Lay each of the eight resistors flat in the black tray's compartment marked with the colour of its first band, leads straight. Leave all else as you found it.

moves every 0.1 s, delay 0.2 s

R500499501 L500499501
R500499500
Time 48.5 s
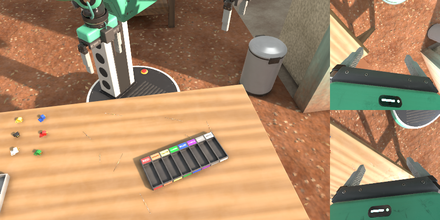C549 R450630420499600500559500581110e360554421 L553621459500600500560500580110e587604537

R501499497500501499500
R503498491500503498500e499511494
R506498483500505496500e497520491
R508499476500506495500e496527488
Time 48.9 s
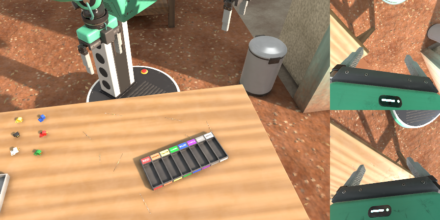C549 R451630418501600500561499580110e360555421 L553621459500600500560500580110e587604537

R510499469500508494500e497533485
R512501464501509494500e499539481 L500499502
R513504459501510494500e503544479
R515508456502511494500e507546478
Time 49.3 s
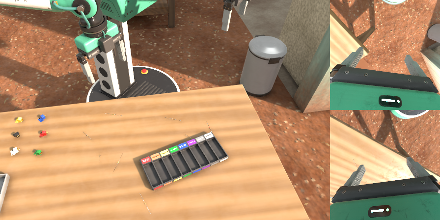C549 R455630405509600501568493573110e358568415 L553621459500600500560500580110e587604537

R517511454502511494500e512550477
R520514454503511496500e520551474
R525517456503511498500e529550472
R529520459503510499500e536547472
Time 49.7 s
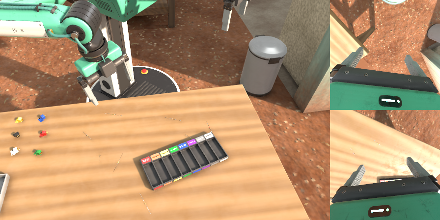C549 R462635386517599503578485561110e363588406 L553621459500600500560500580110e587604537

R532522463502509501500e541542474
R535521466502507503500e547534475
R538518471501506504500e552529477
R539515476500505505500e553523480
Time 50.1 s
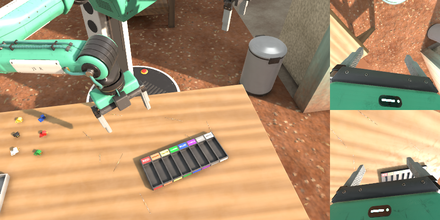C549 R475644369516599506585483549110e379604395 L553621459500600500560500580110e587604538

R539512481499505505500e553515483
R537507484498504506500e551508486
R534504487497503506500e548505489
R530501490497502505500e542502492
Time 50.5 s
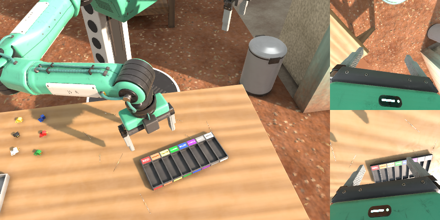C549 R491650360509599505590490543110e400611388 L553621459500600500560500580110e587604537

R524499493497502505500e534500495
R519497495497502504500e529497496
R514497498498501503500
R508498499
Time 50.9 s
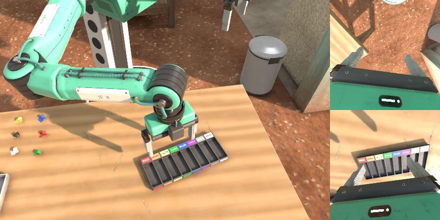C549 R502650356501600502591498541110e414611385 L553621459500600500560500580110e587604537

R503498500499500500500
hold
hold
hold
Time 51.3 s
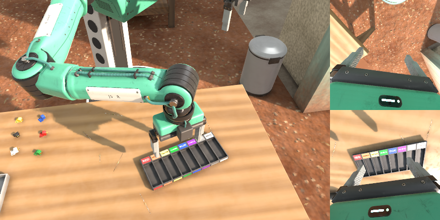C549 R504650355500600500591500541110e417611385 L553621459500600500560500580110e587604537

R500499502
R499498503
hold
hold
hold
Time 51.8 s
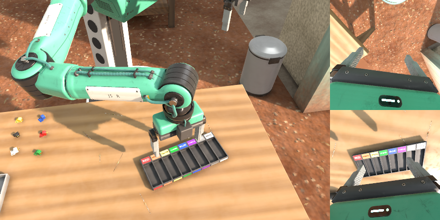C549 R504650356500600500591500541110e416611385 L553621459500600500560500580110e587604537

R502501500500500500460
R505505499500500500460
R509510498500500500460
R510513497500500500460
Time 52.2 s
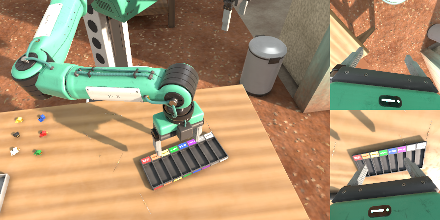C549 R505651355500600500591500541076e417611385 L553621459500600500560500580110e587604537

R508510497499500500460
R505506498499500500475
R503502500
hold
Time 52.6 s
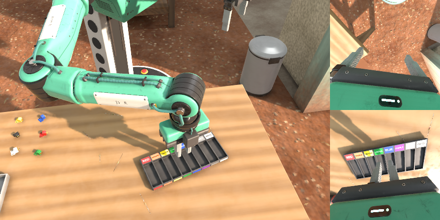C549 R508655354500600500591500541013e421613385 L553621459500600500560500580110e587604537

hold
hold
R499504501
R500508501
R500510501
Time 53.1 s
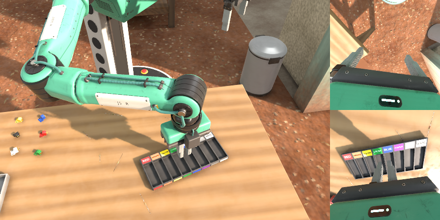C549 R509656354500600500591500541013e421613385 L553621459500600500560500580110e587604537

R500508501
R500506501
R500503501
hold
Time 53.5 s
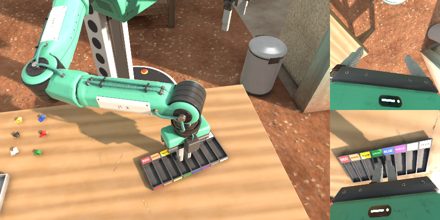C549 R509660354500600500591500541013e421615385 L553621459500600500560500580110e587604537

hold
R499499501500500500488
hold
hold
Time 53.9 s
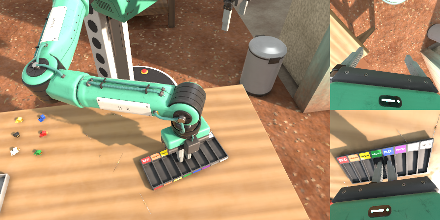C549 R509661354500600500591500541009e421615385 L553621459500600500560500580110e587604537

hold
hold
R500497502
R500495501
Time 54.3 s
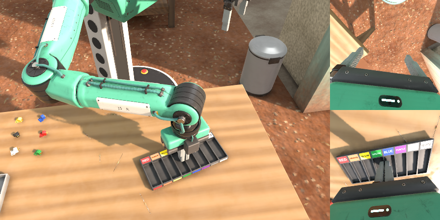C549 R509661353500600500591500541003e421615385 L553621459500600500560500580110e587604537

R500493500
R500493499500502500500
R501494497500505500500
R502496495500507500500
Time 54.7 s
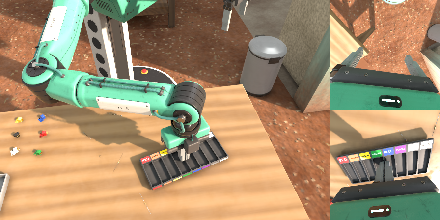C549 R509660353500600500592500540003e421615385 L553621459500600500560500580110e587604537

R503498493500508500500
R502500493500508500500
R501502495500506500500
R501503498499503500500
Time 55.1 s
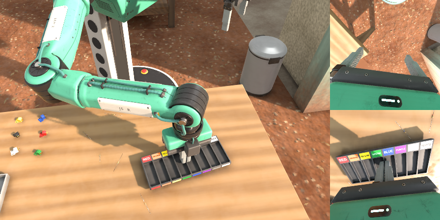C549 R510659350500600501595500530003e424615385 L553621459500600500560500580110e587604537

R501503500
R500502501500500500510
hold
hold
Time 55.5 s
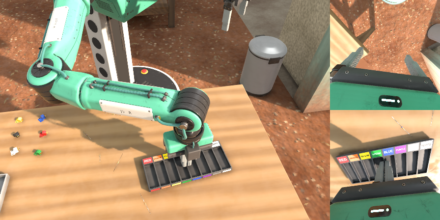C549 R510661349500600500596500527011e424615385 L553621459500600500560500580110e587604537

hold
hold
hold
R500487502
R500476503
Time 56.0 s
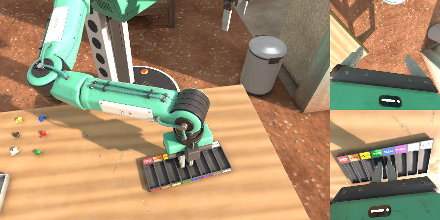C549 R510661349500600500596500527013e424615385 L553621459500600500560500580110e587604537

R502476506500496500500
R504486510500491500500
R509494518500483500500e505497500
R512498526499476500500e505498500
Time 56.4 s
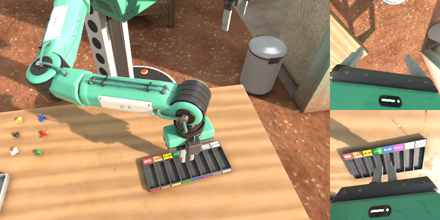C549 R510654350500600500595500531013e425613385 L553621459500600500560500580110e587604537

R514500530499471500500
R514503531500471500500
R513505528500474500500
R511506524500477500500
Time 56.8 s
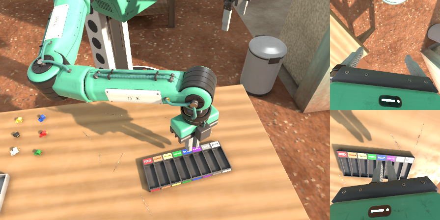C549 R516654360500600500579500562013e427613385 L553621459500600500560500580110e587604537

R508505518500483500500
R505504511500490500500
R502502506
hold
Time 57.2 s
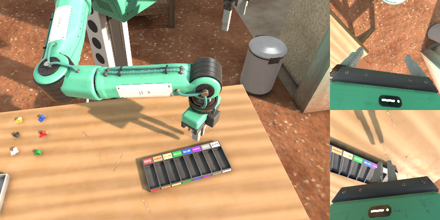C549 R520657369500600500558500582013e429615385 L553621459500600500560500580110e587604537

hold
hold
R499500501500499500500
R497501502
R496502503500499500500
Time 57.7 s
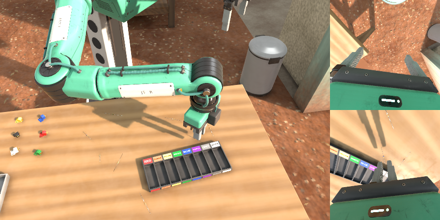C549 R520657370500600500556500583013e429615385 L553621459500600500560500580110e587604537

R496503503500499500500
R496503503500498500500
R496503503
R497503502
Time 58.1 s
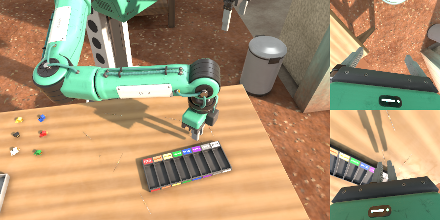C549 R519659370500600500554500584013e427615386 L553621459500600500560500580110e587604537

R498504502
R498505502
R499504502
R499503501
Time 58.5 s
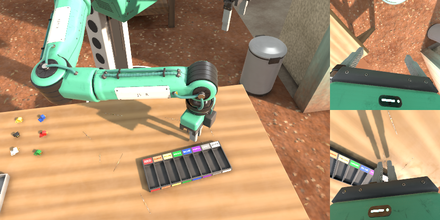C549 R518661371500600500554500584013e426616386 L553621459500600500560500580110e587604537

R500503501
R500503501
R500503501
R499503501
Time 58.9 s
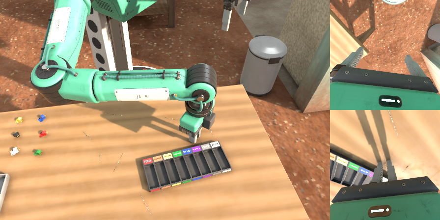C549 R518663371500600500554500584013e426617386 L553621459500600500560500580110e587604537

R500499501
hold
hold
hold
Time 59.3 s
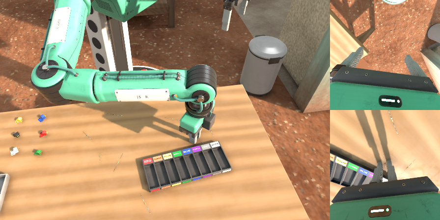C549 R518663371500600500554500584012e426617386 L553621459500600500560500580110e587604537

hold
hold
R499499501500500500488
hold
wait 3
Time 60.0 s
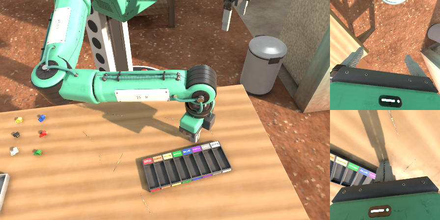C549 R517663371500600500554500584001e426617386 L553621459500600500560500580110e587604537

hold
R500492502
R500485502
R500480502
R499481501500501500500
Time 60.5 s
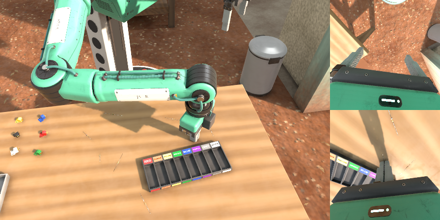C549 R518661371500600500554500584001e426616386 L553621459500600500560500580110e587604537

R499484496500504500500
R499488491500509500500
R497492481500518500500
R496495473500525500500
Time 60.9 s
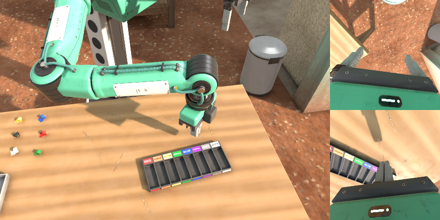C549 R517655369500600500559500581001e427614385 L553621459500600500560500580110e587604537

R495499468500529500500
R495502468500530500500
R495504471499527500500
R496505475499523500500
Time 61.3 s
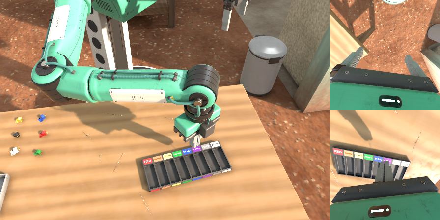C549 R515654356500600501585500552001e428614385 L553621459500600500560500580110e587604537

R497506482500517500500
R498505490500511500500
R499502497e503499500
R500500500e502497500
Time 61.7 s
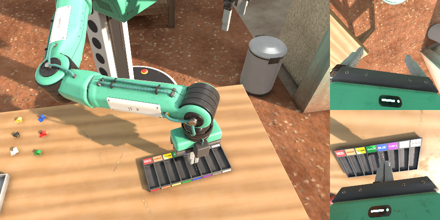C549 R514657348500600501596500528001e430615386 L553621459500600500560500580110e587604537

hold
R500498501
hold
R500502501
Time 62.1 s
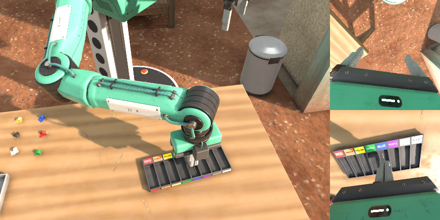C549 R514657347500600500596500528001e430614385 L553621459500600500560500580110e587604537

R500505501499501500500
R499508501
R499507501
R500504501
R500501501500500500510
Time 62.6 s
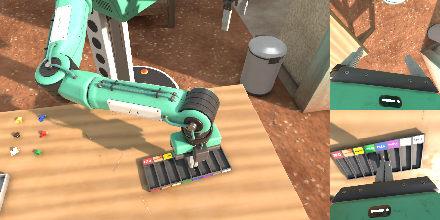C549 R514660347500600500596500527001e429615386 L553621459500600500560500580110e587604537

R500500502500500500505
hold
hold
hold
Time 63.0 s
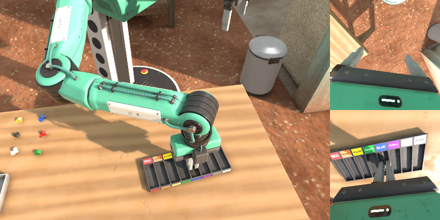C549 R514661347500600500596500527002e429616386 L553621459500600500560500580110e587604537

hold
hold
hold
hold
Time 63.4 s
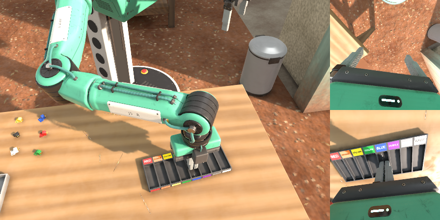C549 R514661347500600500596500527002e429616386 L553621459500600500560500580110e587604537

hold
hold
R500486501
R498475501
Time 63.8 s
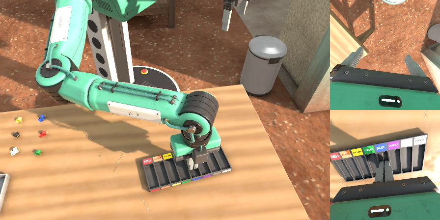C549 R514661347500600500596500527002e429616386 L553621459500600500560500580110e587604537

R492475504500498500500
R482484507500495500510
R465491510500491500500
R451494514500488500500
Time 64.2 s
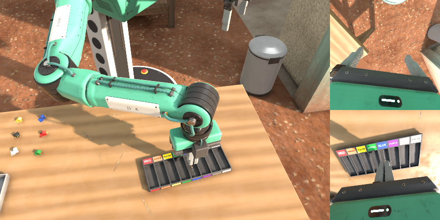C549 R512654348500600500596500529002e426613385 L553621459500600500560500580110e587604537

R443496516500486500500
R442498517500485500500
R442501517500485500500
R443503518501485500500
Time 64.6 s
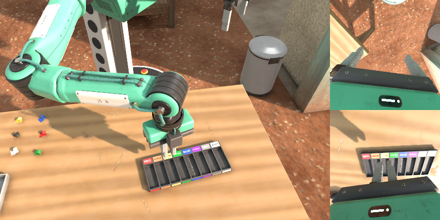C549 R492652353500600499589500545012e403611387 L553621459500600500560500580110e587604537

R443505517501486500500
R443507517500486500500
R448508515500487501500
R455507514500488501500
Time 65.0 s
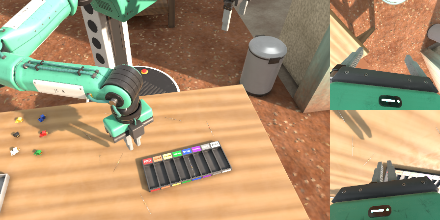C549 R469654360501600500578500562012e378603395 L553621459500600500560500580110e587604537

R469506510500492500500
R480505506500495500500
R491503503
hold
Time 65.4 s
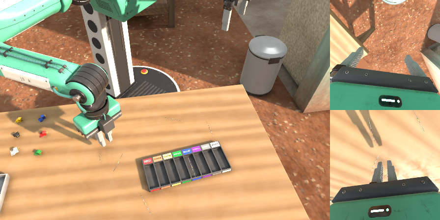C549 R453657365500600499568500573012e366595403 L553621459500600500560500580110e587604538

hold
hold
R493499506
R485500511
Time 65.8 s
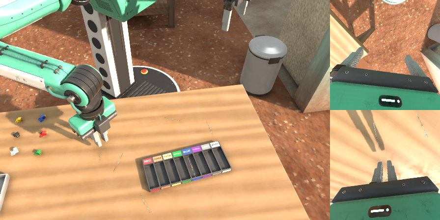C549 R451658365500600500567500574012e366595403 L553621459500600500560500580110e587604537

R475502518500501500500e480488516
R470505522
R474506519
R483505513
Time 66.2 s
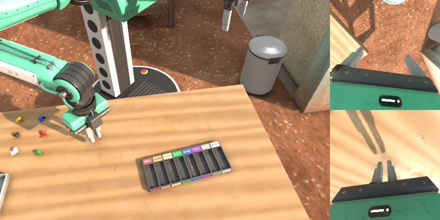C549 R442659371500600500568500574012e358590410 L553621459500600500560500580110e587604537

R493502506
hold
hold
hold
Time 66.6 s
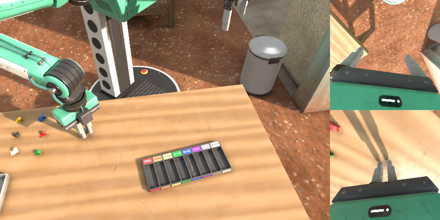C549 R438661374500600500568500574012e355587413 L553621459500600500560500580110e587604537

R499499501
R499501501
R500503501
R500504501
R500503501
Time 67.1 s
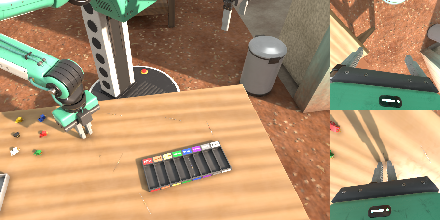C549 R438662374500600500568500574012e355587413 L553621459500600500560500580110e587604537

R500503501
R500503502
R500503502
R500499501
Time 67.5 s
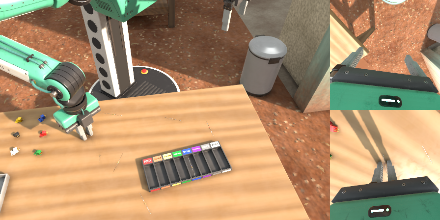C549 R438663374500600500568500574013e355587413 L553621459500600500560500580110e587604537

hold
hold
hold
hold
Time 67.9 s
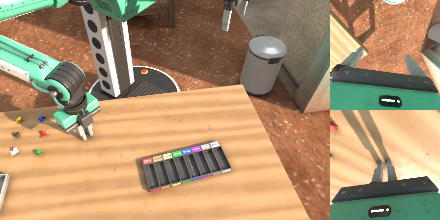C549 R438663374500600500568500574012e355587413 L553621459500600500560500580110e587604537

hold
R500499502500501500488
hold
hold
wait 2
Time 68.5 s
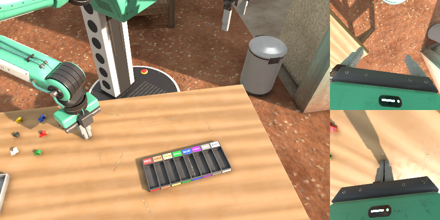C549 R438663374500600500568500573001e355587413 L553621459500600500560500580110e587604537

hold
R499487501
R501476501
R507476499500502500500
R516485497500505500500
R532490491500508500500
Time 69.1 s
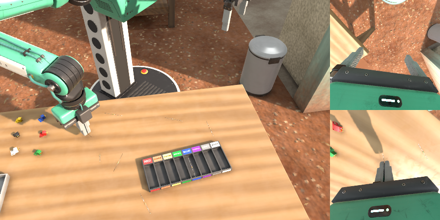C549 R439656374500600500569500572001e355587413 L553621459500600500560500580110e587604537

R546492487500509500500
R554493485500509500500
R555494485500509500500
R554496486500509500500
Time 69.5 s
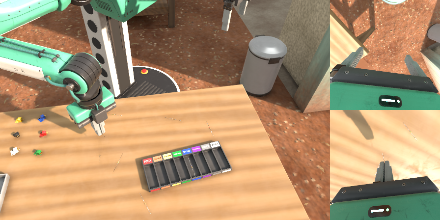C549 R456653369500600501577500564001e368597401 L553621459500600500560500580110e587604537

R553498486499509500500
R554499485499509500500e556521479
R554501485500509500500
R554502485500509499500
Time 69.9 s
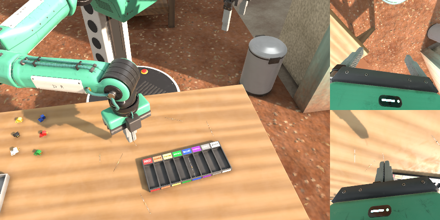C549 R478653362499600501585500553001e390608391 L553621459500600500560500580110e587604537

R554504485499509499500
R554504485499509500500
R553504486499509500500
R549504487499509500500
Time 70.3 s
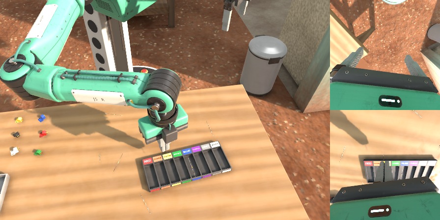C549 R501654355500600501591500541001e414614386 L553621459500600500560500580110e587604537

R541504488499509499500e547501501
R529505492499508499500e533500502
R517503495499506499500
R507501498
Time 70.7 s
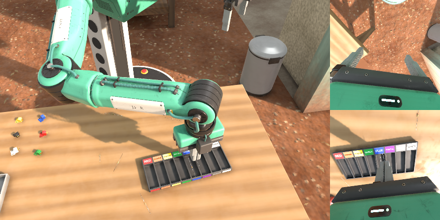C549 R519657350500600501596500529001e433615386 L553621459500600500560500580110e587604537

R502499499499501500500
R500499501
hold
R499500501
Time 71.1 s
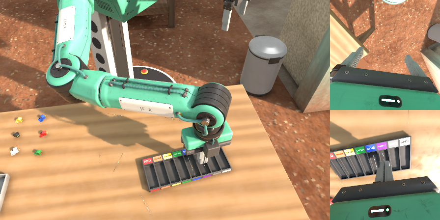C549 R521657349500600500596500527001e436615386 L553621459500600500560500580110e587604537

R500503501
R500506500
R500507501500499500500
R500507501
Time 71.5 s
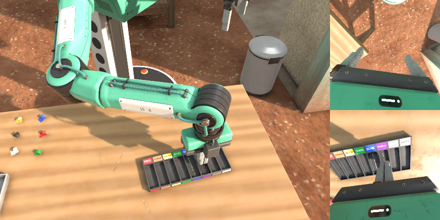C549 R521659349500600500596500527001e436616386 L553621459500600500560500580110e587604537

R500505501
R500502501500500500510
R499499502500500500505
hold
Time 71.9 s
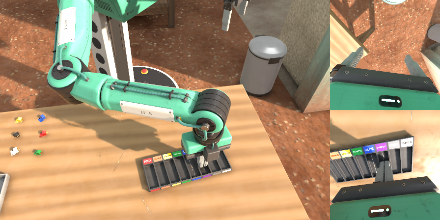C549 R521661349500600500596500528006e436617386 L553621459500600500560500580110e587604537

hold
R500499501
hold
hold
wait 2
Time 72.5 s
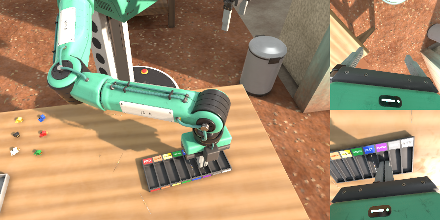C549 R521662349500600500596500528002e436617386 L553621459500600500560500580110e587604537

R500486501
R499475502
R493476506500497500500
R485486512500493500510
R471492521499486500500
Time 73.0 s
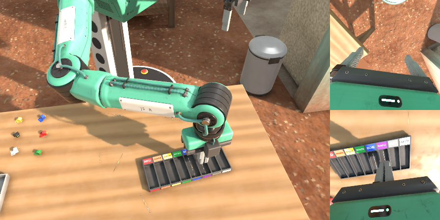C549 R520655350500600500596500529002e435615386 L553621459500600500560500580110e587604537

R458493530499480500500e451497498
R451495535500476500500e443496501
R451497536501476500500e445495504
R452500536501476500500e446493507
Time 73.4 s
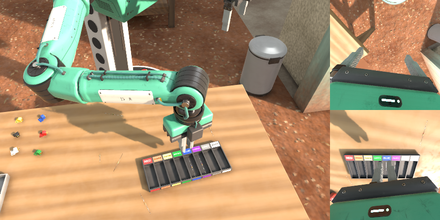C549 R505652360500600499585500552012e416614386 L553621459500600500560500580110e587604537

R452502536500476500500e448488509
R451503535500476501500
R451505535501476501500
R452506536501476500500
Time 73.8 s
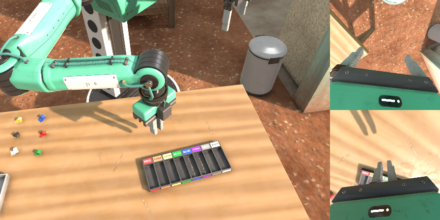C549 R485653375500600499562501578012e393609390 L553621459500600500560500580110e587605537

R452507535500476500500
R456507532500478500500
R462507528501481501500
R473506521501486501500
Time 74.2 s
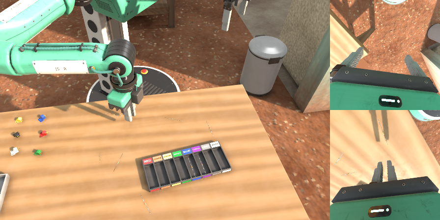C549 R466656389501600499533501594012e373600399 L553621459500600500560500580110e587605537

R483504513500492500500
R492502506500496500500
hold
hold
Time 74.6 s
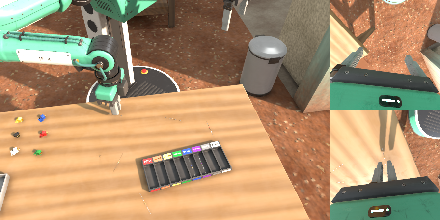C549 R458658395500600500520500598012e365595404 L553621459500600500560500580110e587605537

hold
R497502501
R493506501
R493508502500501500500
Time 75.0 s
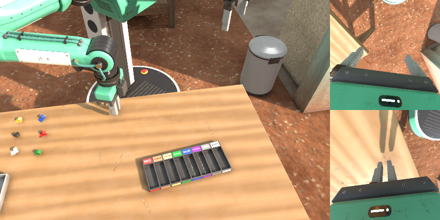C549 R457659394500600500519500598012e365595404 L553621459500600500560500580110e587605537

R495507502
R498507501
R499506501
R500504501
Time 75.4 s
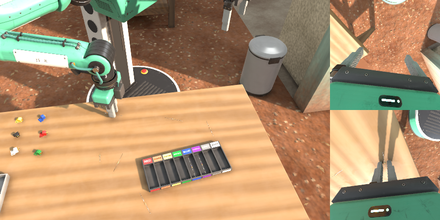C549 R455663395500600500520500598012e363594405 L553621459500600500560500580110e587605537

hold
hold
R500502501500500500488
hold
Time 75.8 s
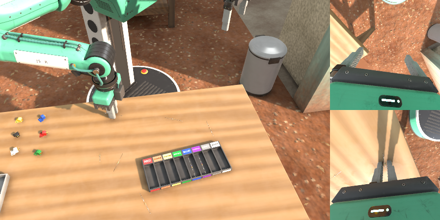C549 R455663395500600500520500598012e364594405 L553621459500600500560500580110e587605537

hold
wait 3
R500490501
R501478501
R506476496500504499500
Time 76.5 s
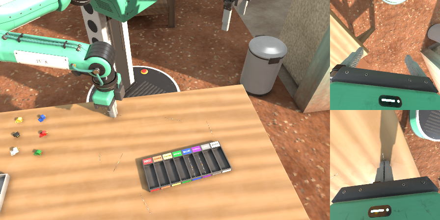C549 R455663395499600500520500598001e364594405 L553621459500600500560500580110e587605537

R514482489500509500500
R528487475500517500500
R540490463500523500500
R546493457500527500500e552528472
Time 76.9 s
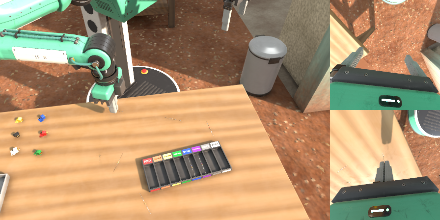C549 R459655391500600500529500596001e369598401 L553621460500600500560500580110e587605537

R547495457500528500500
R547497458499529500500
R547501458499529500500
R548503457499529500500
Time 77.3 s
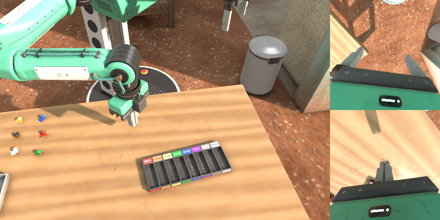C549 R478653373500600501563499578001e390608391 L553621459500600500560500580110e587604537

R547505457499528500500
R542506461499526499500
R536506467499522499500
R525505476499516500500e537501498
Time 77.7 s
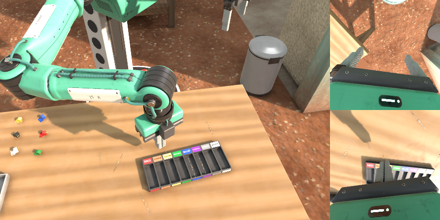C549 R498655355499600501588500547001e414615386 L553621459500600500560500580110e587604537

R516505486499510500500
R507502493
hold
hold
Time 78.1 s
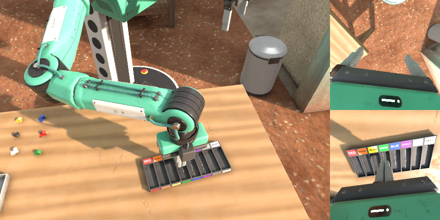C549 R507657346500600501596500527001e424615385 L553621459500600500560500580110e587604537

hold
R499503501499501500500
R499506501
R500508501
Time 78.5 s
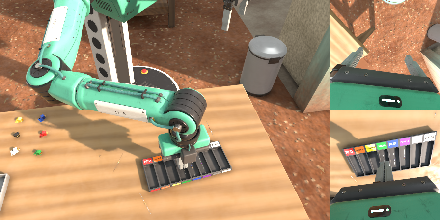C549 R507658345500600500596500527001e424615386 L553621459500600500560500580110e587604537

R500507501
R500504501
R500501501500500500510
R500499501500500500505
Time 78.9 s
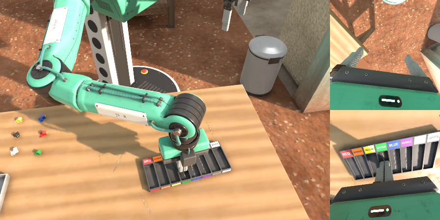C549 R507661345500600500596500527001e423617386 L553621459500600500560500580110e587604537

hold
hold
hold
hold
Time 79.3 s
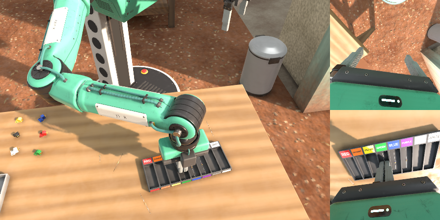C549 R507661345500600500596500527002e424617386 L553621459500600500560500580110e587604537

hold
R499486502
R500475503500499500500
R501475507500495500500
R503485515500490500510
R507491527500481500500
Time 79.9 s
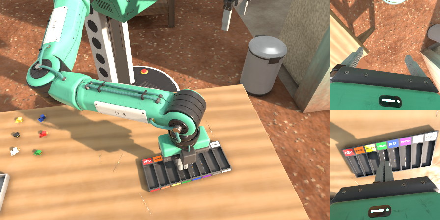C549 R507655345500600500596500528002e424615385 L553621459500600500560500580110e587604537

R510494538500472500500
R512498544500468500500
R512501545500467500500e503501500
R512505545500467500500
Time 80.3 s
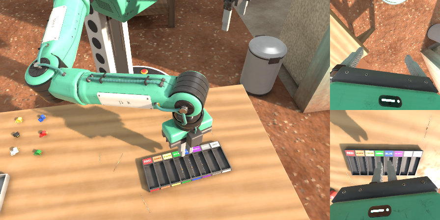C549 R511652357500600500583500556012e423615385 L553621459500600500560500580110e587604537

R511507544500467500500
R510508541500470500500
R509509535500475500500
R506508525500482500500
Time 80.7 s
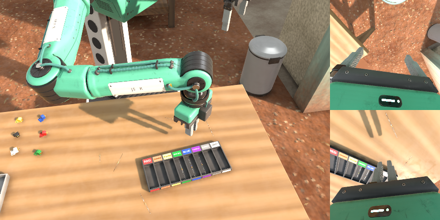C549 R516655375500600500548500588012e425617386 L553621459500600500560500580110e587604537

R504506516500489500500
R502503508501495500500
hold
R499499501500500500500
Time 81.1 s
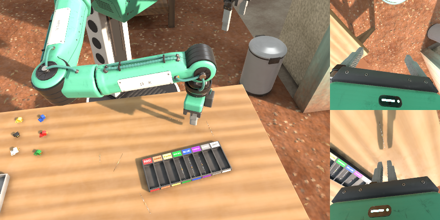C549 R518658384500600500527500596012e426618386 L553621459500600500560500580110e587604537

hold
hold
R493499503
R484500506
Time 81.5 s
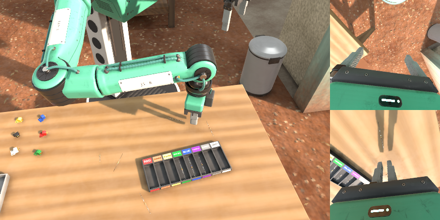C549 R518659384500600500526500597012e426618386 L553621459500600500560500580110e587604537

R471503510
R464506512
R469506510
R480505507
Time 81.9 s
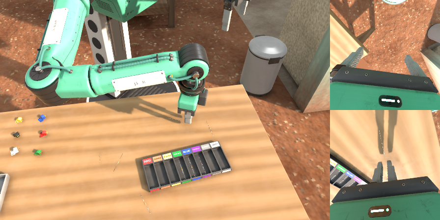C549 R510660387500600500526500596012e415618386 L553621459500600500560500580110e587604537

R491506504
R497506502
R500504501
hold
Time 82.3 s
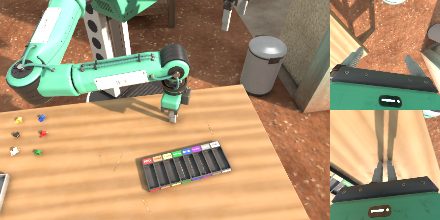C549 R502663389500600500526500596012e410618387 L553621459500600500560500580110e587604537

R500500501500500500488
hold
hold
hold
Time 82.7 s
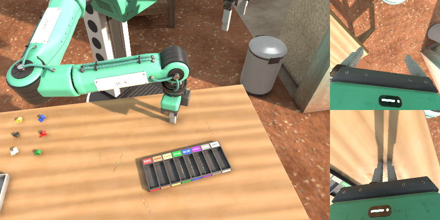C549 R502663389500600500526500596002e410618387 L553621459500600500560500580110e587604537

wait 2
R500488502
R500477501e504491498
R505475496500504500500
R510481489500510500500
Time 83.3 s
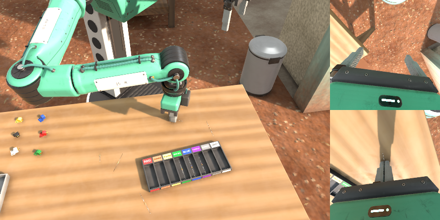C549 R503661389500600500526500596001e410616387 L553621459500600500560500580110e587604537

R521487477500520500500
R530491467500528500500
R535494462500532500500
R535497461500533500500
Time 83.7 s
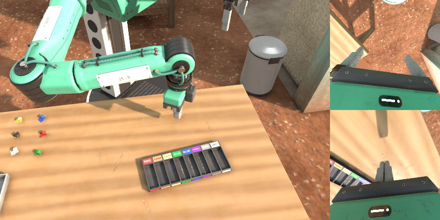C549 R509654382500600500545500589001e419616386 L553621459500600500560500580110e587604537

R535500461499533500500
R534504462499533500500
R532506465499530500500e543496505
R528507470499526499500
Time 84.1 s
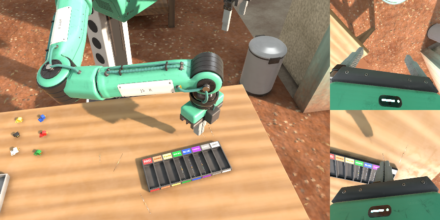C549 R523654365499600501581500559001e436616386 L553621459500600500560500580110e587604537

R520506479499519499500
R512506487499512499500
R505503494
R501500499499502500500
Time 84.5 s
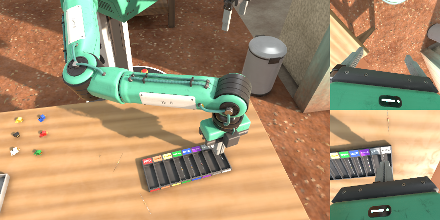C549 R533657354500600501596500530001e448615388 L553621459500600500560500580110e587604537

hold
hold
R500502501
R500505500500499500500
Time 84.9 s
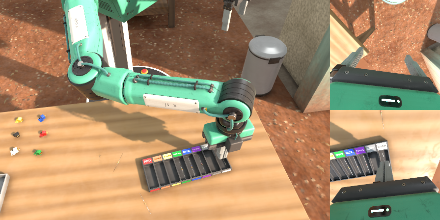C549 R534658353500600500596500526001e449615388 L553621459500600500560500580110e587604537

R500507501
R500506501
R500504502
R500501501499500500510
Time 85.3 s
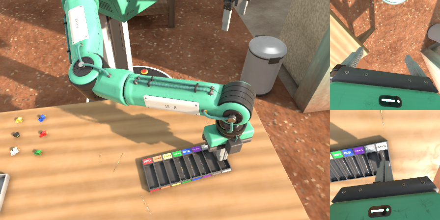C549 R534660353500600501596500527001e449617389 L553621459500600500560500580110e587604537

R500500502499500500505
hold
R499499501
hold
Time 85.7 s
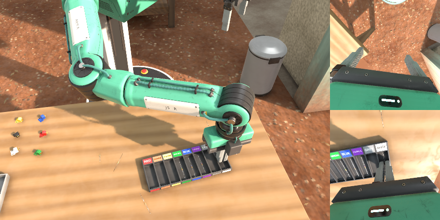C549 R534661353500600500596500527002e449617389 L553621459500600500560500580110e587604537

hold
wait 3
R500486502
R499475501
R495475495500499499500
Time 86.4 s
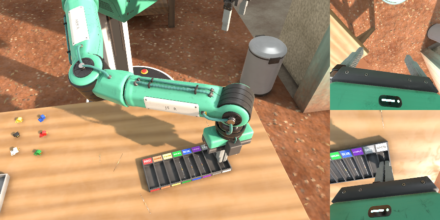C549 R534660353500600500596500527002e449616389 L553621459500600500560500580110e587604537

R488485487500497500510
R476492473500495500500
R467495461500494500500
R461498455500493500500
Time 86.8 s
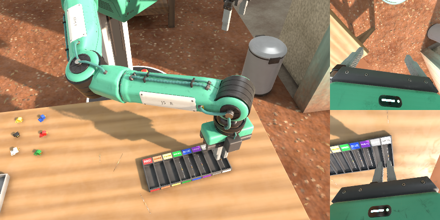C549 R530653347500600500595500531012e447613388 L553621459500600500560500580110e587604537

R461502455500493500500e490491498
R461505455499493500500
R462506455499493500500
R465508460499493500500
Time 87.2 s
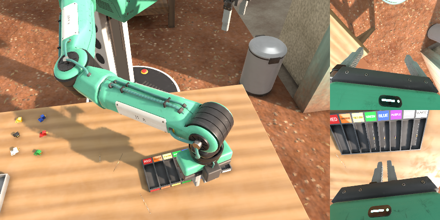C549 R513654327500600501591500540012e441610386 L553621459500600500560500580110e587604537

R470508466499494500500
R478508476499496500500
R487506486499498500500
R495503495499499500500
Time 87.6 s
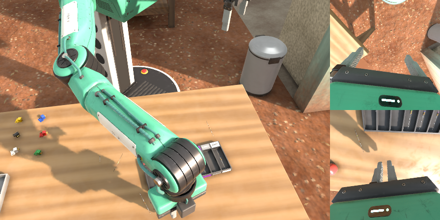C549 R501658312500600501588500548012e443608386 L553621459500600500560500580110e587604537

hold
hold
R499498502
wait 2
R492499507
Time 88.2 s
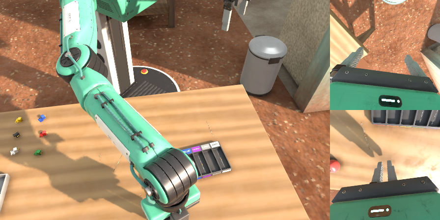C549 R499659310500600500587500549012e444608386 L553621459500600500560500580110e587604537

R483499514
R469502522
R463505527500499500500e439510498
R467506524
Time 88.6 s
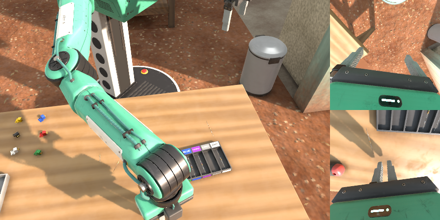C549 R493659315500600500587500549012e431611385 L553621459500600500560500580110e587604537

R479504517
R491502509
hold
hold
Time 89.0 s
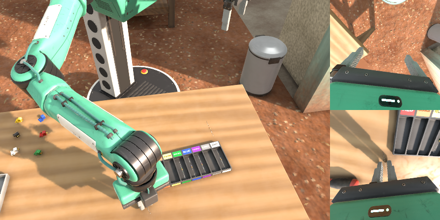C549 R484662322500600499587500550012e415613386 L553621459500600500560500580110e587604538

hold
hold
hold
R500500502
R500502501
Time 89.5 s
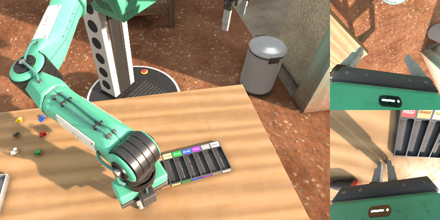C549 R483662322500600500587500550012e415613386 L553621459500600500560500580110e587604537

R500503501
R500503501
R500503502
R500498501
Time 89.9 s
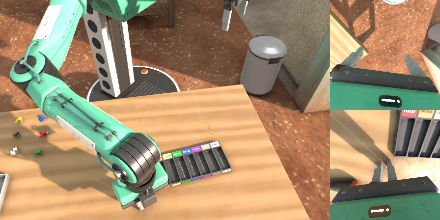C549 R483663322500600500587500550012e415613386 L553621459500600500560500580110e587604537

hold
hold
R499498502
hold
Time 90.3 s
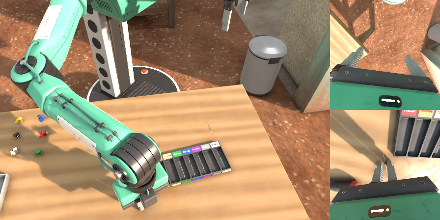C549 R484663322500600500587500550012e415613386 L553621459500600500560500580110e587604537

hold
R500499502500500500488
hold
hold
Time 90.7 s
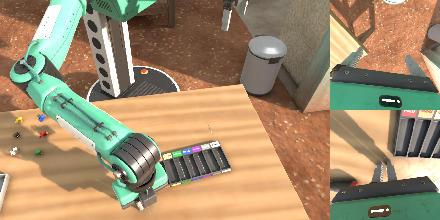C549 R483663322500600500587500550002e415613386 L553621459500600500560500580110e587604537

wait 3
R500492501
R500485501
R499480501
R500481503
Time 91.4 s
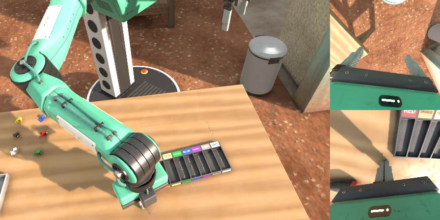C549 R483662322500600500587500550001e415613386 L553621459500600500560500580110e587604537

R504483511500503500500
R511488522500507500500
R518495536500513500500
R523502545500516500500
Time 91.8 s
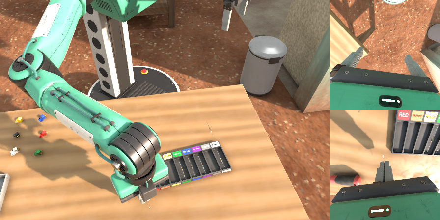C549 R485655324500600500588500547001e414611385 L553621459500600500560500580110e587604537

R520507539501514500500
R513508526501509500500
R506505513
R502501505500501500500
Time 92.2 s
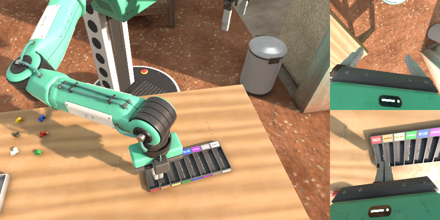C549 R493656340500600500596500529001e413614386 L553621459500600500560500580110e587604537

hold
hold
R500502501
R500506501500501500500
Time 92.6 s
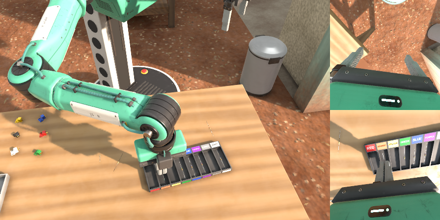C549 R494657341500600500596500527001e413615386 L553621459500600500560500580110e587604537

R499508501e501500500
R499507501
R499504501
R500501501500500500510
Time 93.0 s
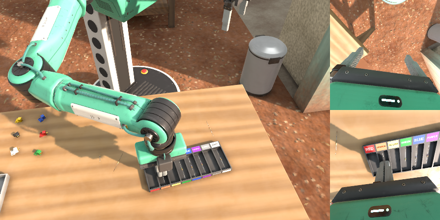C549 R494661341500600500596500526001e412615386 L553621459500600500560500580110e587604537

R500499501500500500505
hold
hold
hold
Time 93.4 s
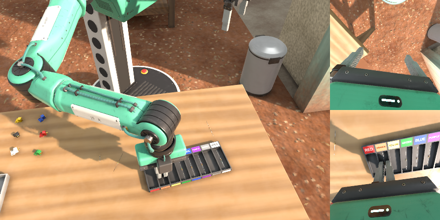C549 R494661341500600500596500526002e412615386 L553621459500600500560500580110e587604537

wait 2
R500487501
R498476502
R493475503
R483482505500501500510
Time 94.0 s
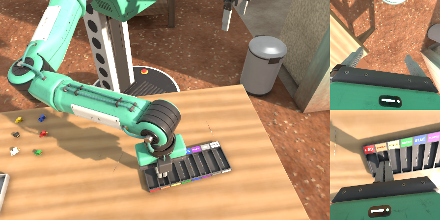C549 R494658341500600500596500526002e412614386 L553621459500600500560500580110e587604537

R467491508500502500500
R453496512500503500500
R445501514500503500500
R445504514500503500500
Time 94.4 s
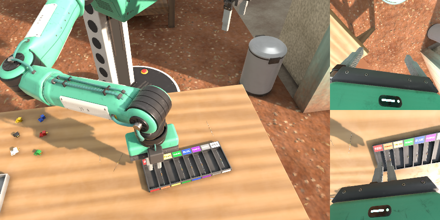C549 R484653343500600500597500525012e400611388 L553621459500600500560500580110e587604537

R451508512500503500500
R458510510
R470510508500502500500
R481507506
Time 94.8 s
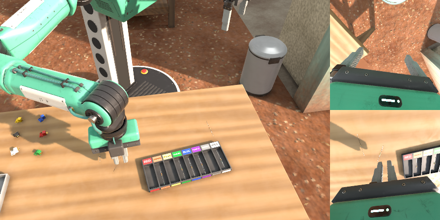C549 R463655349500600500598500521012e379604395 L553621459500600500560500580110e587604538

R491504503
hold
hold
hold
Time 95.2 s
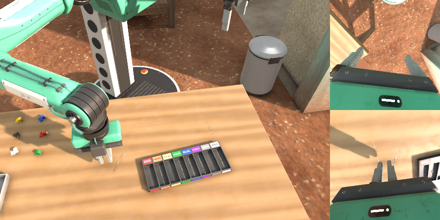C549 R456658350500600500598500519012e375602397 L553621459500600500560500580110e587604537

R497499505
R493500509
R488503513500501500500
R487506516
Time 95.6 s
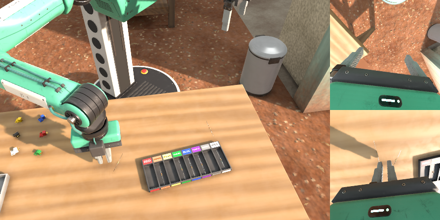C549 R455659352500600500598500519012e373601398 L553621459500600500560500580110e587604537

R489506514
R492505509
R496505505
R499506502
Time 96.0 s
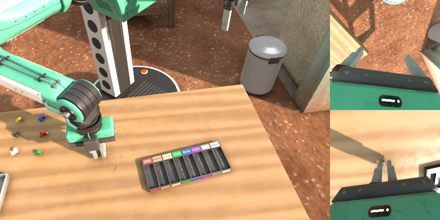C549 R450662357500600500598500518012e368597401 L553621459500600500560500580110e587604537

hold
hold
R500499501500500500488
hold
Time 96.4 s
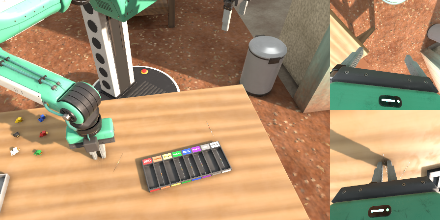C549 R450663357500600500598500518012e368597401 L553621459500600500560500580110e587604537

hold
hold
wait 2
R500487501
R501476502
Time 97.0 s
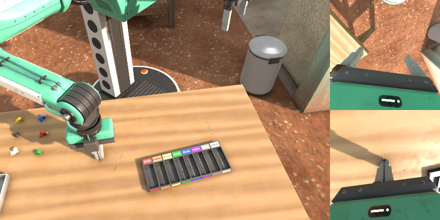C549 R450663357500600500598500518001e368597401 L553621459500600500560500580110e587604537

R507476501
R517483500500499500500
R535490498500498500500
R550492498500498500500e544527477
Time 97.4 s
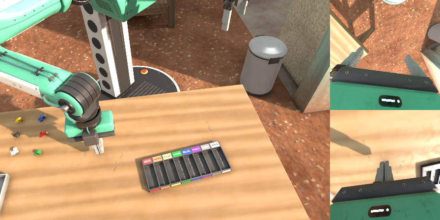C549 R453655357500600500598500519001e370598400 L553621460500600500560500580110e587604538

R558493498e553526476
R559494497500499500500e556523479
R558496497500498500500e559519482
R558499497
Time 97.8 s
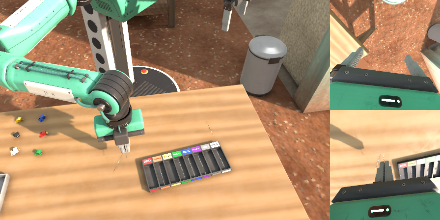C549 R476653355500600501598500521001e390608391 L553621459500600500560500580110e587604537

R558501497499498500500
R559503497
R558504498499498500500
R557504498
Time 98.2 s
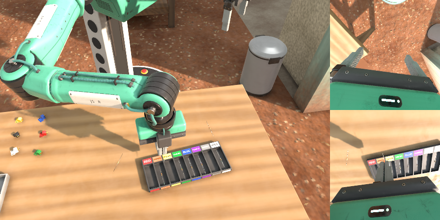C549 R500654353500600501597500523001e414614386 L553621459500600500560500580110e587604537

R552505498499498499500
R545505498
R531505498499499499500
R519504499
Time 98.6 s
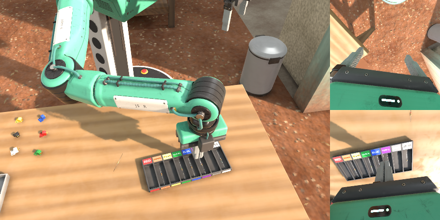C549 R522656351500600501597500526001e437616387 L553621459500600500560500580110e587604537

R508502500
hold
R500499501
hold
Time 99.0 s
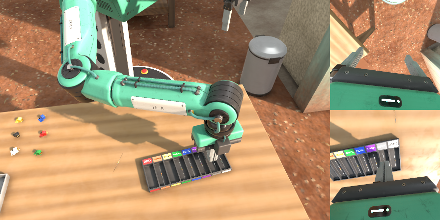C549 R527657351500600500597500526001e442617387 L553621459500600500560500580110e587604537

R500500501500499500500
R500502501
R500505500
R500507501
R499507501e502500500
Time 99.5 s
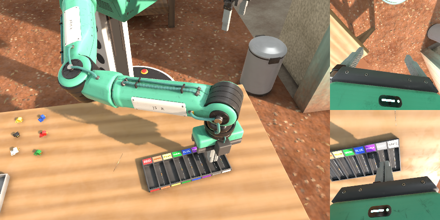C549 R528659351500600500596500527001e442617388 L553621459500600500560500580110e587604537

R499505501
R500501501500500500510
R500499502500499500505
hold
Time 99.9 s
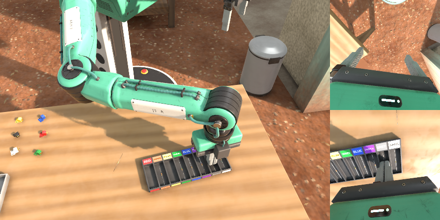C549 R527661350500600500596500527006e442617387 L553621459500600500560500580110e587604537

hold
hold
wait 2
R500487501
R500476503
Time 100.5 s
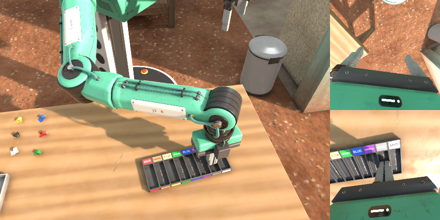C549 R527661350500600500596500528002e442617387 L553621459500600500560500580110e587604537

R501475509
R501484518500500500510
R503494533
R505501547
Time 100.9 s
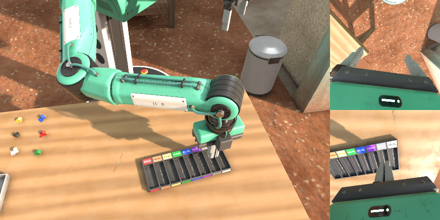C549 R528653354500600500596500528008e442615387 L553621459500600500560500580110e587604537

R506506550
R505509544
R503510532e501508502
R502509520e502504501
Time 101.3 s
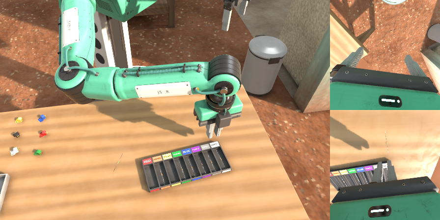C549 R530655372500600500596500528012e440619388 L553621459500600500560500580110e587604537

R501505510
hold
R499499501500501500500
R499498501
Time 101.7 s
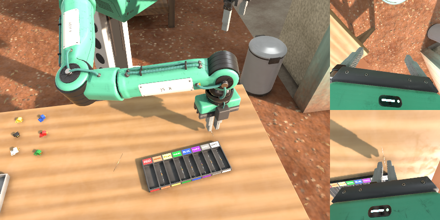C549 R531659377500600500596500528012e439621388 L553621459500600500560500580110e587604537

hold
R500499502
R499502505
R497505508500501500500
R497507508
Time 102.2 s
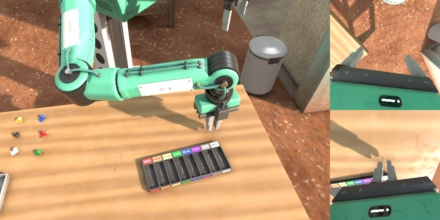C549 R531659377500600500596500527012e439621388 L553621459500600500560500580110e587604537

R498507506
R499507503
R500506502
R500503501
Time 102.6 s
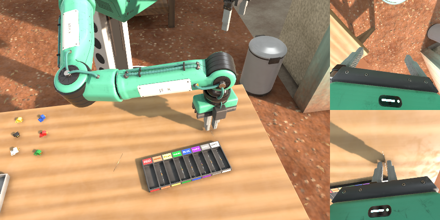C549 R530662380500600500597500526012e438623388 L553621459500600500560500580110e587604537

hold
R500500501500500500488
hold
hold
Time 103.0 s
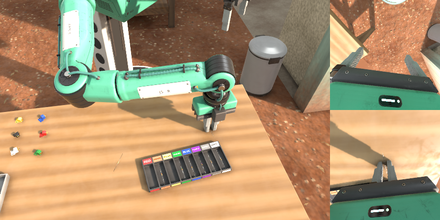C549 R530663380500600500597500526012e438623388 L553621459500600500560500580110e587604537

hold
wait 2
R500488502
R499476501
R494474495
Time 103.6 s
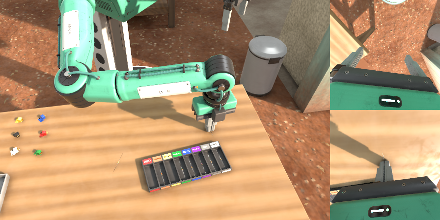C549 R530663380500600500597500526001e438623388 L553621459500600500560500580110e587604537

R485481488
R471488474
R459491462
R452494456e463489496
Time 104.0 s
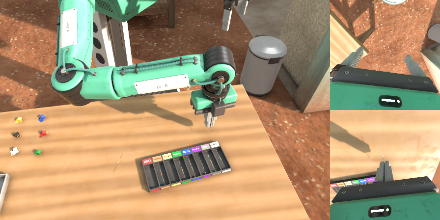C549 R526654376500600500597500526001e433619387 L553621459500600500560500580110e587604537

R452497456500499500500e463490498
R453501457e466493500
R454504458e471494501
R457506460
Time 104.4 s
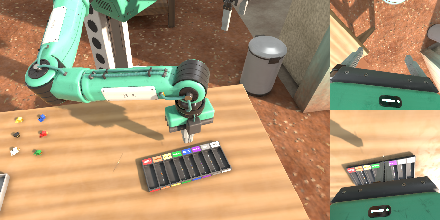C549 R506653358501600501596499527001e417615386 L553621459500600500560500580110e587604537

R463506466499500500500
R473506476
R484505486
R493503494
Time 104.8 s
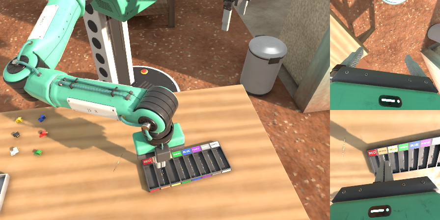C549 R490656342500600501596499527001e408614387 L553621459500600500560500580110e587604537

hold
hold
hold
R500502501
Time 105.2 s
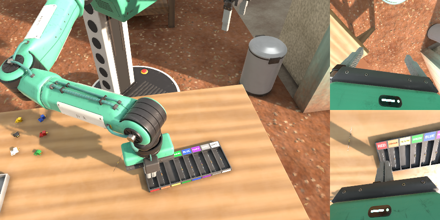C549 R487657339500600500596500527001e407614387 L553621459500600500560500580110e587604537

R500506501
R500509501
R500507501
R500504501
R500501501500500500510
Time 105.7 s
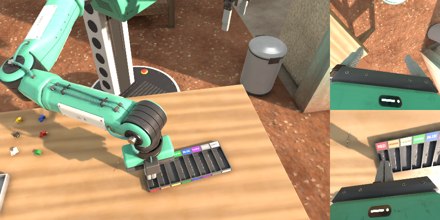C549 R487660339500600500596500527001e407615387 L553621459500600500560500580110e587604537

R500500501500500500505
hold
hold
hold
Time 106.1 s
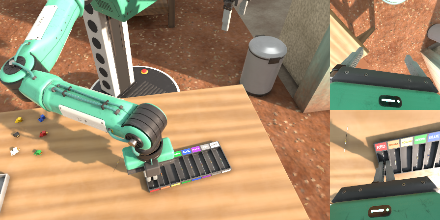C549 R487661339500600500596500527002e407615387 L553621459500600500560500580110e587604537

hold
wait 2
R499486502
R498475502
R493475504499505500500
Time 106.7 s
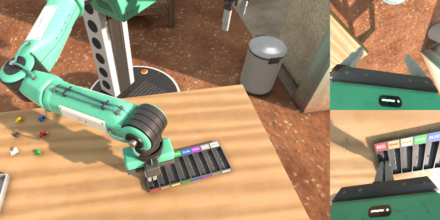C549 R487660339500600500596500527002e407615387 L553621459500600500560500580110e587604537

R485485507500511500510
R470494512500521500500
R458500515500529500500
R455506517500531500500
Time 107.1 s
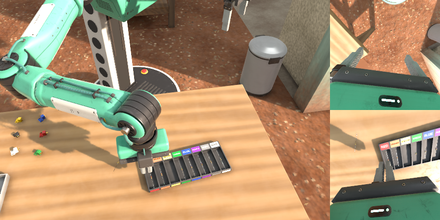C549 R481653342500600500599500511012e400612388 L553621459500600500560500580110e587604537

R461509516501528500500
R473510511501521500500
R484508507501513500500
R492504504
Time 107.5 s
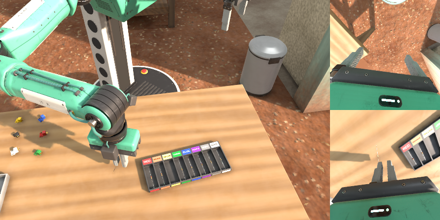C549 R465657347500600500596500472012e383607393 L553621459500600500560500580110e587604538

hold
R499499501500500500500
hold
R500499502
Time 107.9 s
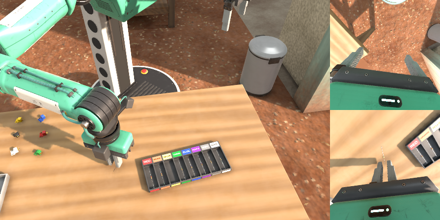C549 R463659348500600500595500468012e381606394 L553621459500600500560500580110e587604537

R501502506
R502505510
R502507509
R501507506
R500507504
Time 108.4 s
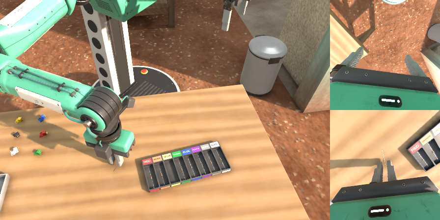C549 R463661351500600500595500468012e381606395 L553621459500600500560500580110e587604537

R500506502
R500503501
hold
R500500501500500500488
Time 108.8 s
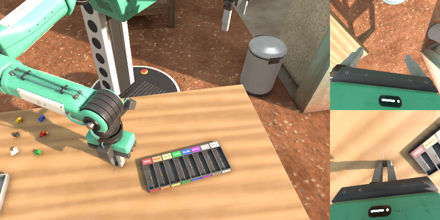C549 R464663351500600500595500468012e381607395 L553621459500600500560500580110e587604537

hold
hold
hold
hold
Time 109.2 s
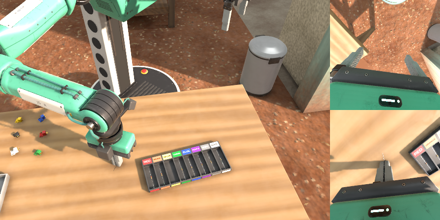C549 R463663351500600500595500468001e381607395 L553621459500600500560500580110e587604537

hold
R501488501
R502477501499499500500
R507473500499494500500
R515479499500489500500e516503493
R531486495500484500500
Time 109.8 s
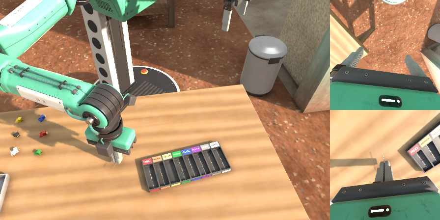C549 R465657351500600500596500471001e382606394 L553621459500600500560500580110e587604537

R545491491500482500500
R553497490500480500500
R552501490500480500500
R547505491499480500500
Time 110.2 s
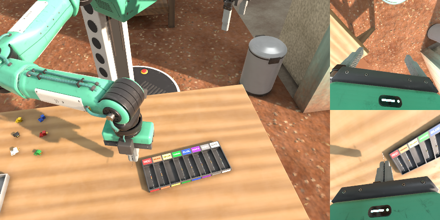C549 R481653347500600501600500495001e399612388 L553621459500600500560500580110e587604537

R540507493499481500500
R529508495499484499500
R518508497499489499500
R507504499499494500500
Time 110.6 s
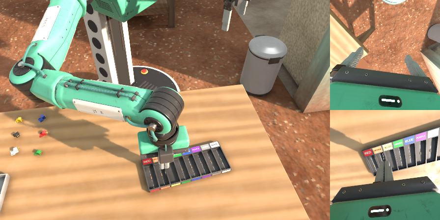C549 R498656344500600501598500522001e416615386 L553621459500600500560500580110e587604537

hold
hold
hold
R500503501
R500506501
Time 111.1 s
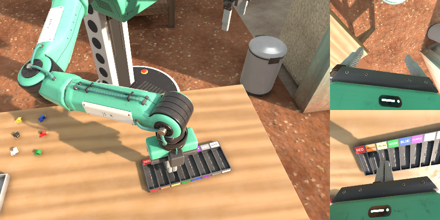C549 R500657343500600500596500527001e418616386 L553621459500600500560500580110e587604537

R500508501
R500507501
R500504501
R500501501500500500510
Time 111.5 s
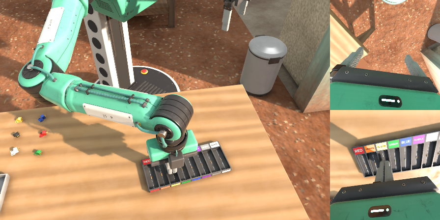C549 R500660343500600500596500527001e418617386 L553621459500600500560500580110e587604537

R500499502500500500505
R499499502
hold
hold
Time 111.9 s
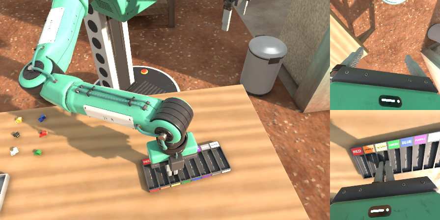C549 R500661343500600500596500527002e418617386 L553621459500600500560500580110e587604537

hold
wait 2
R500488501
R500476501500500500518e504490498
R500463502
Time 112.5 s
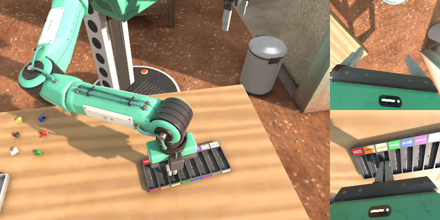C549 R500660343500600500596500527002e418617386 L553621459500600500560500580110e587604537

R500456502500500500528
R500459502
R500468501
R500482501
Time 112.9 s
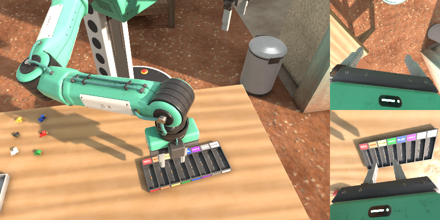C549 R500644343500600500596500527040e420611385 L553621459500600500560500580110e587604537

hold
hold
hold
hold
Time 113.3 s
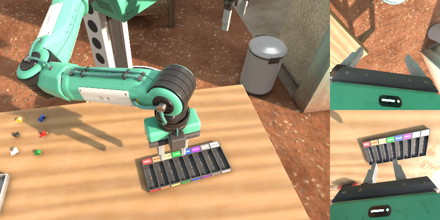C549 R500640343500600500596500527040e421610385 L553621459500600500560500580110e587604537

hold
hold
hold
R499498501
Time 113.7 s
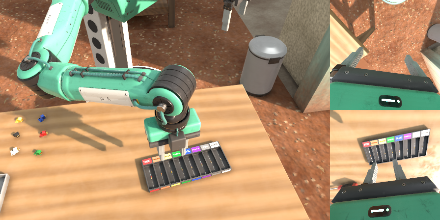C549 R500640343500600500596500527040e421610385 L553621459500600500560500580110e587604537

hold
hold
hold
hold
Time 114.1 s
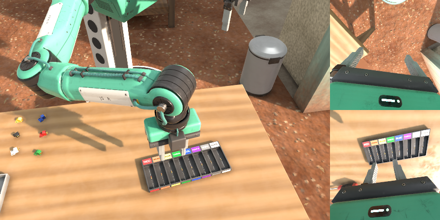C549 R500640343500600500596500527040e421610385 L553621459500600500560500580110e587604537

done
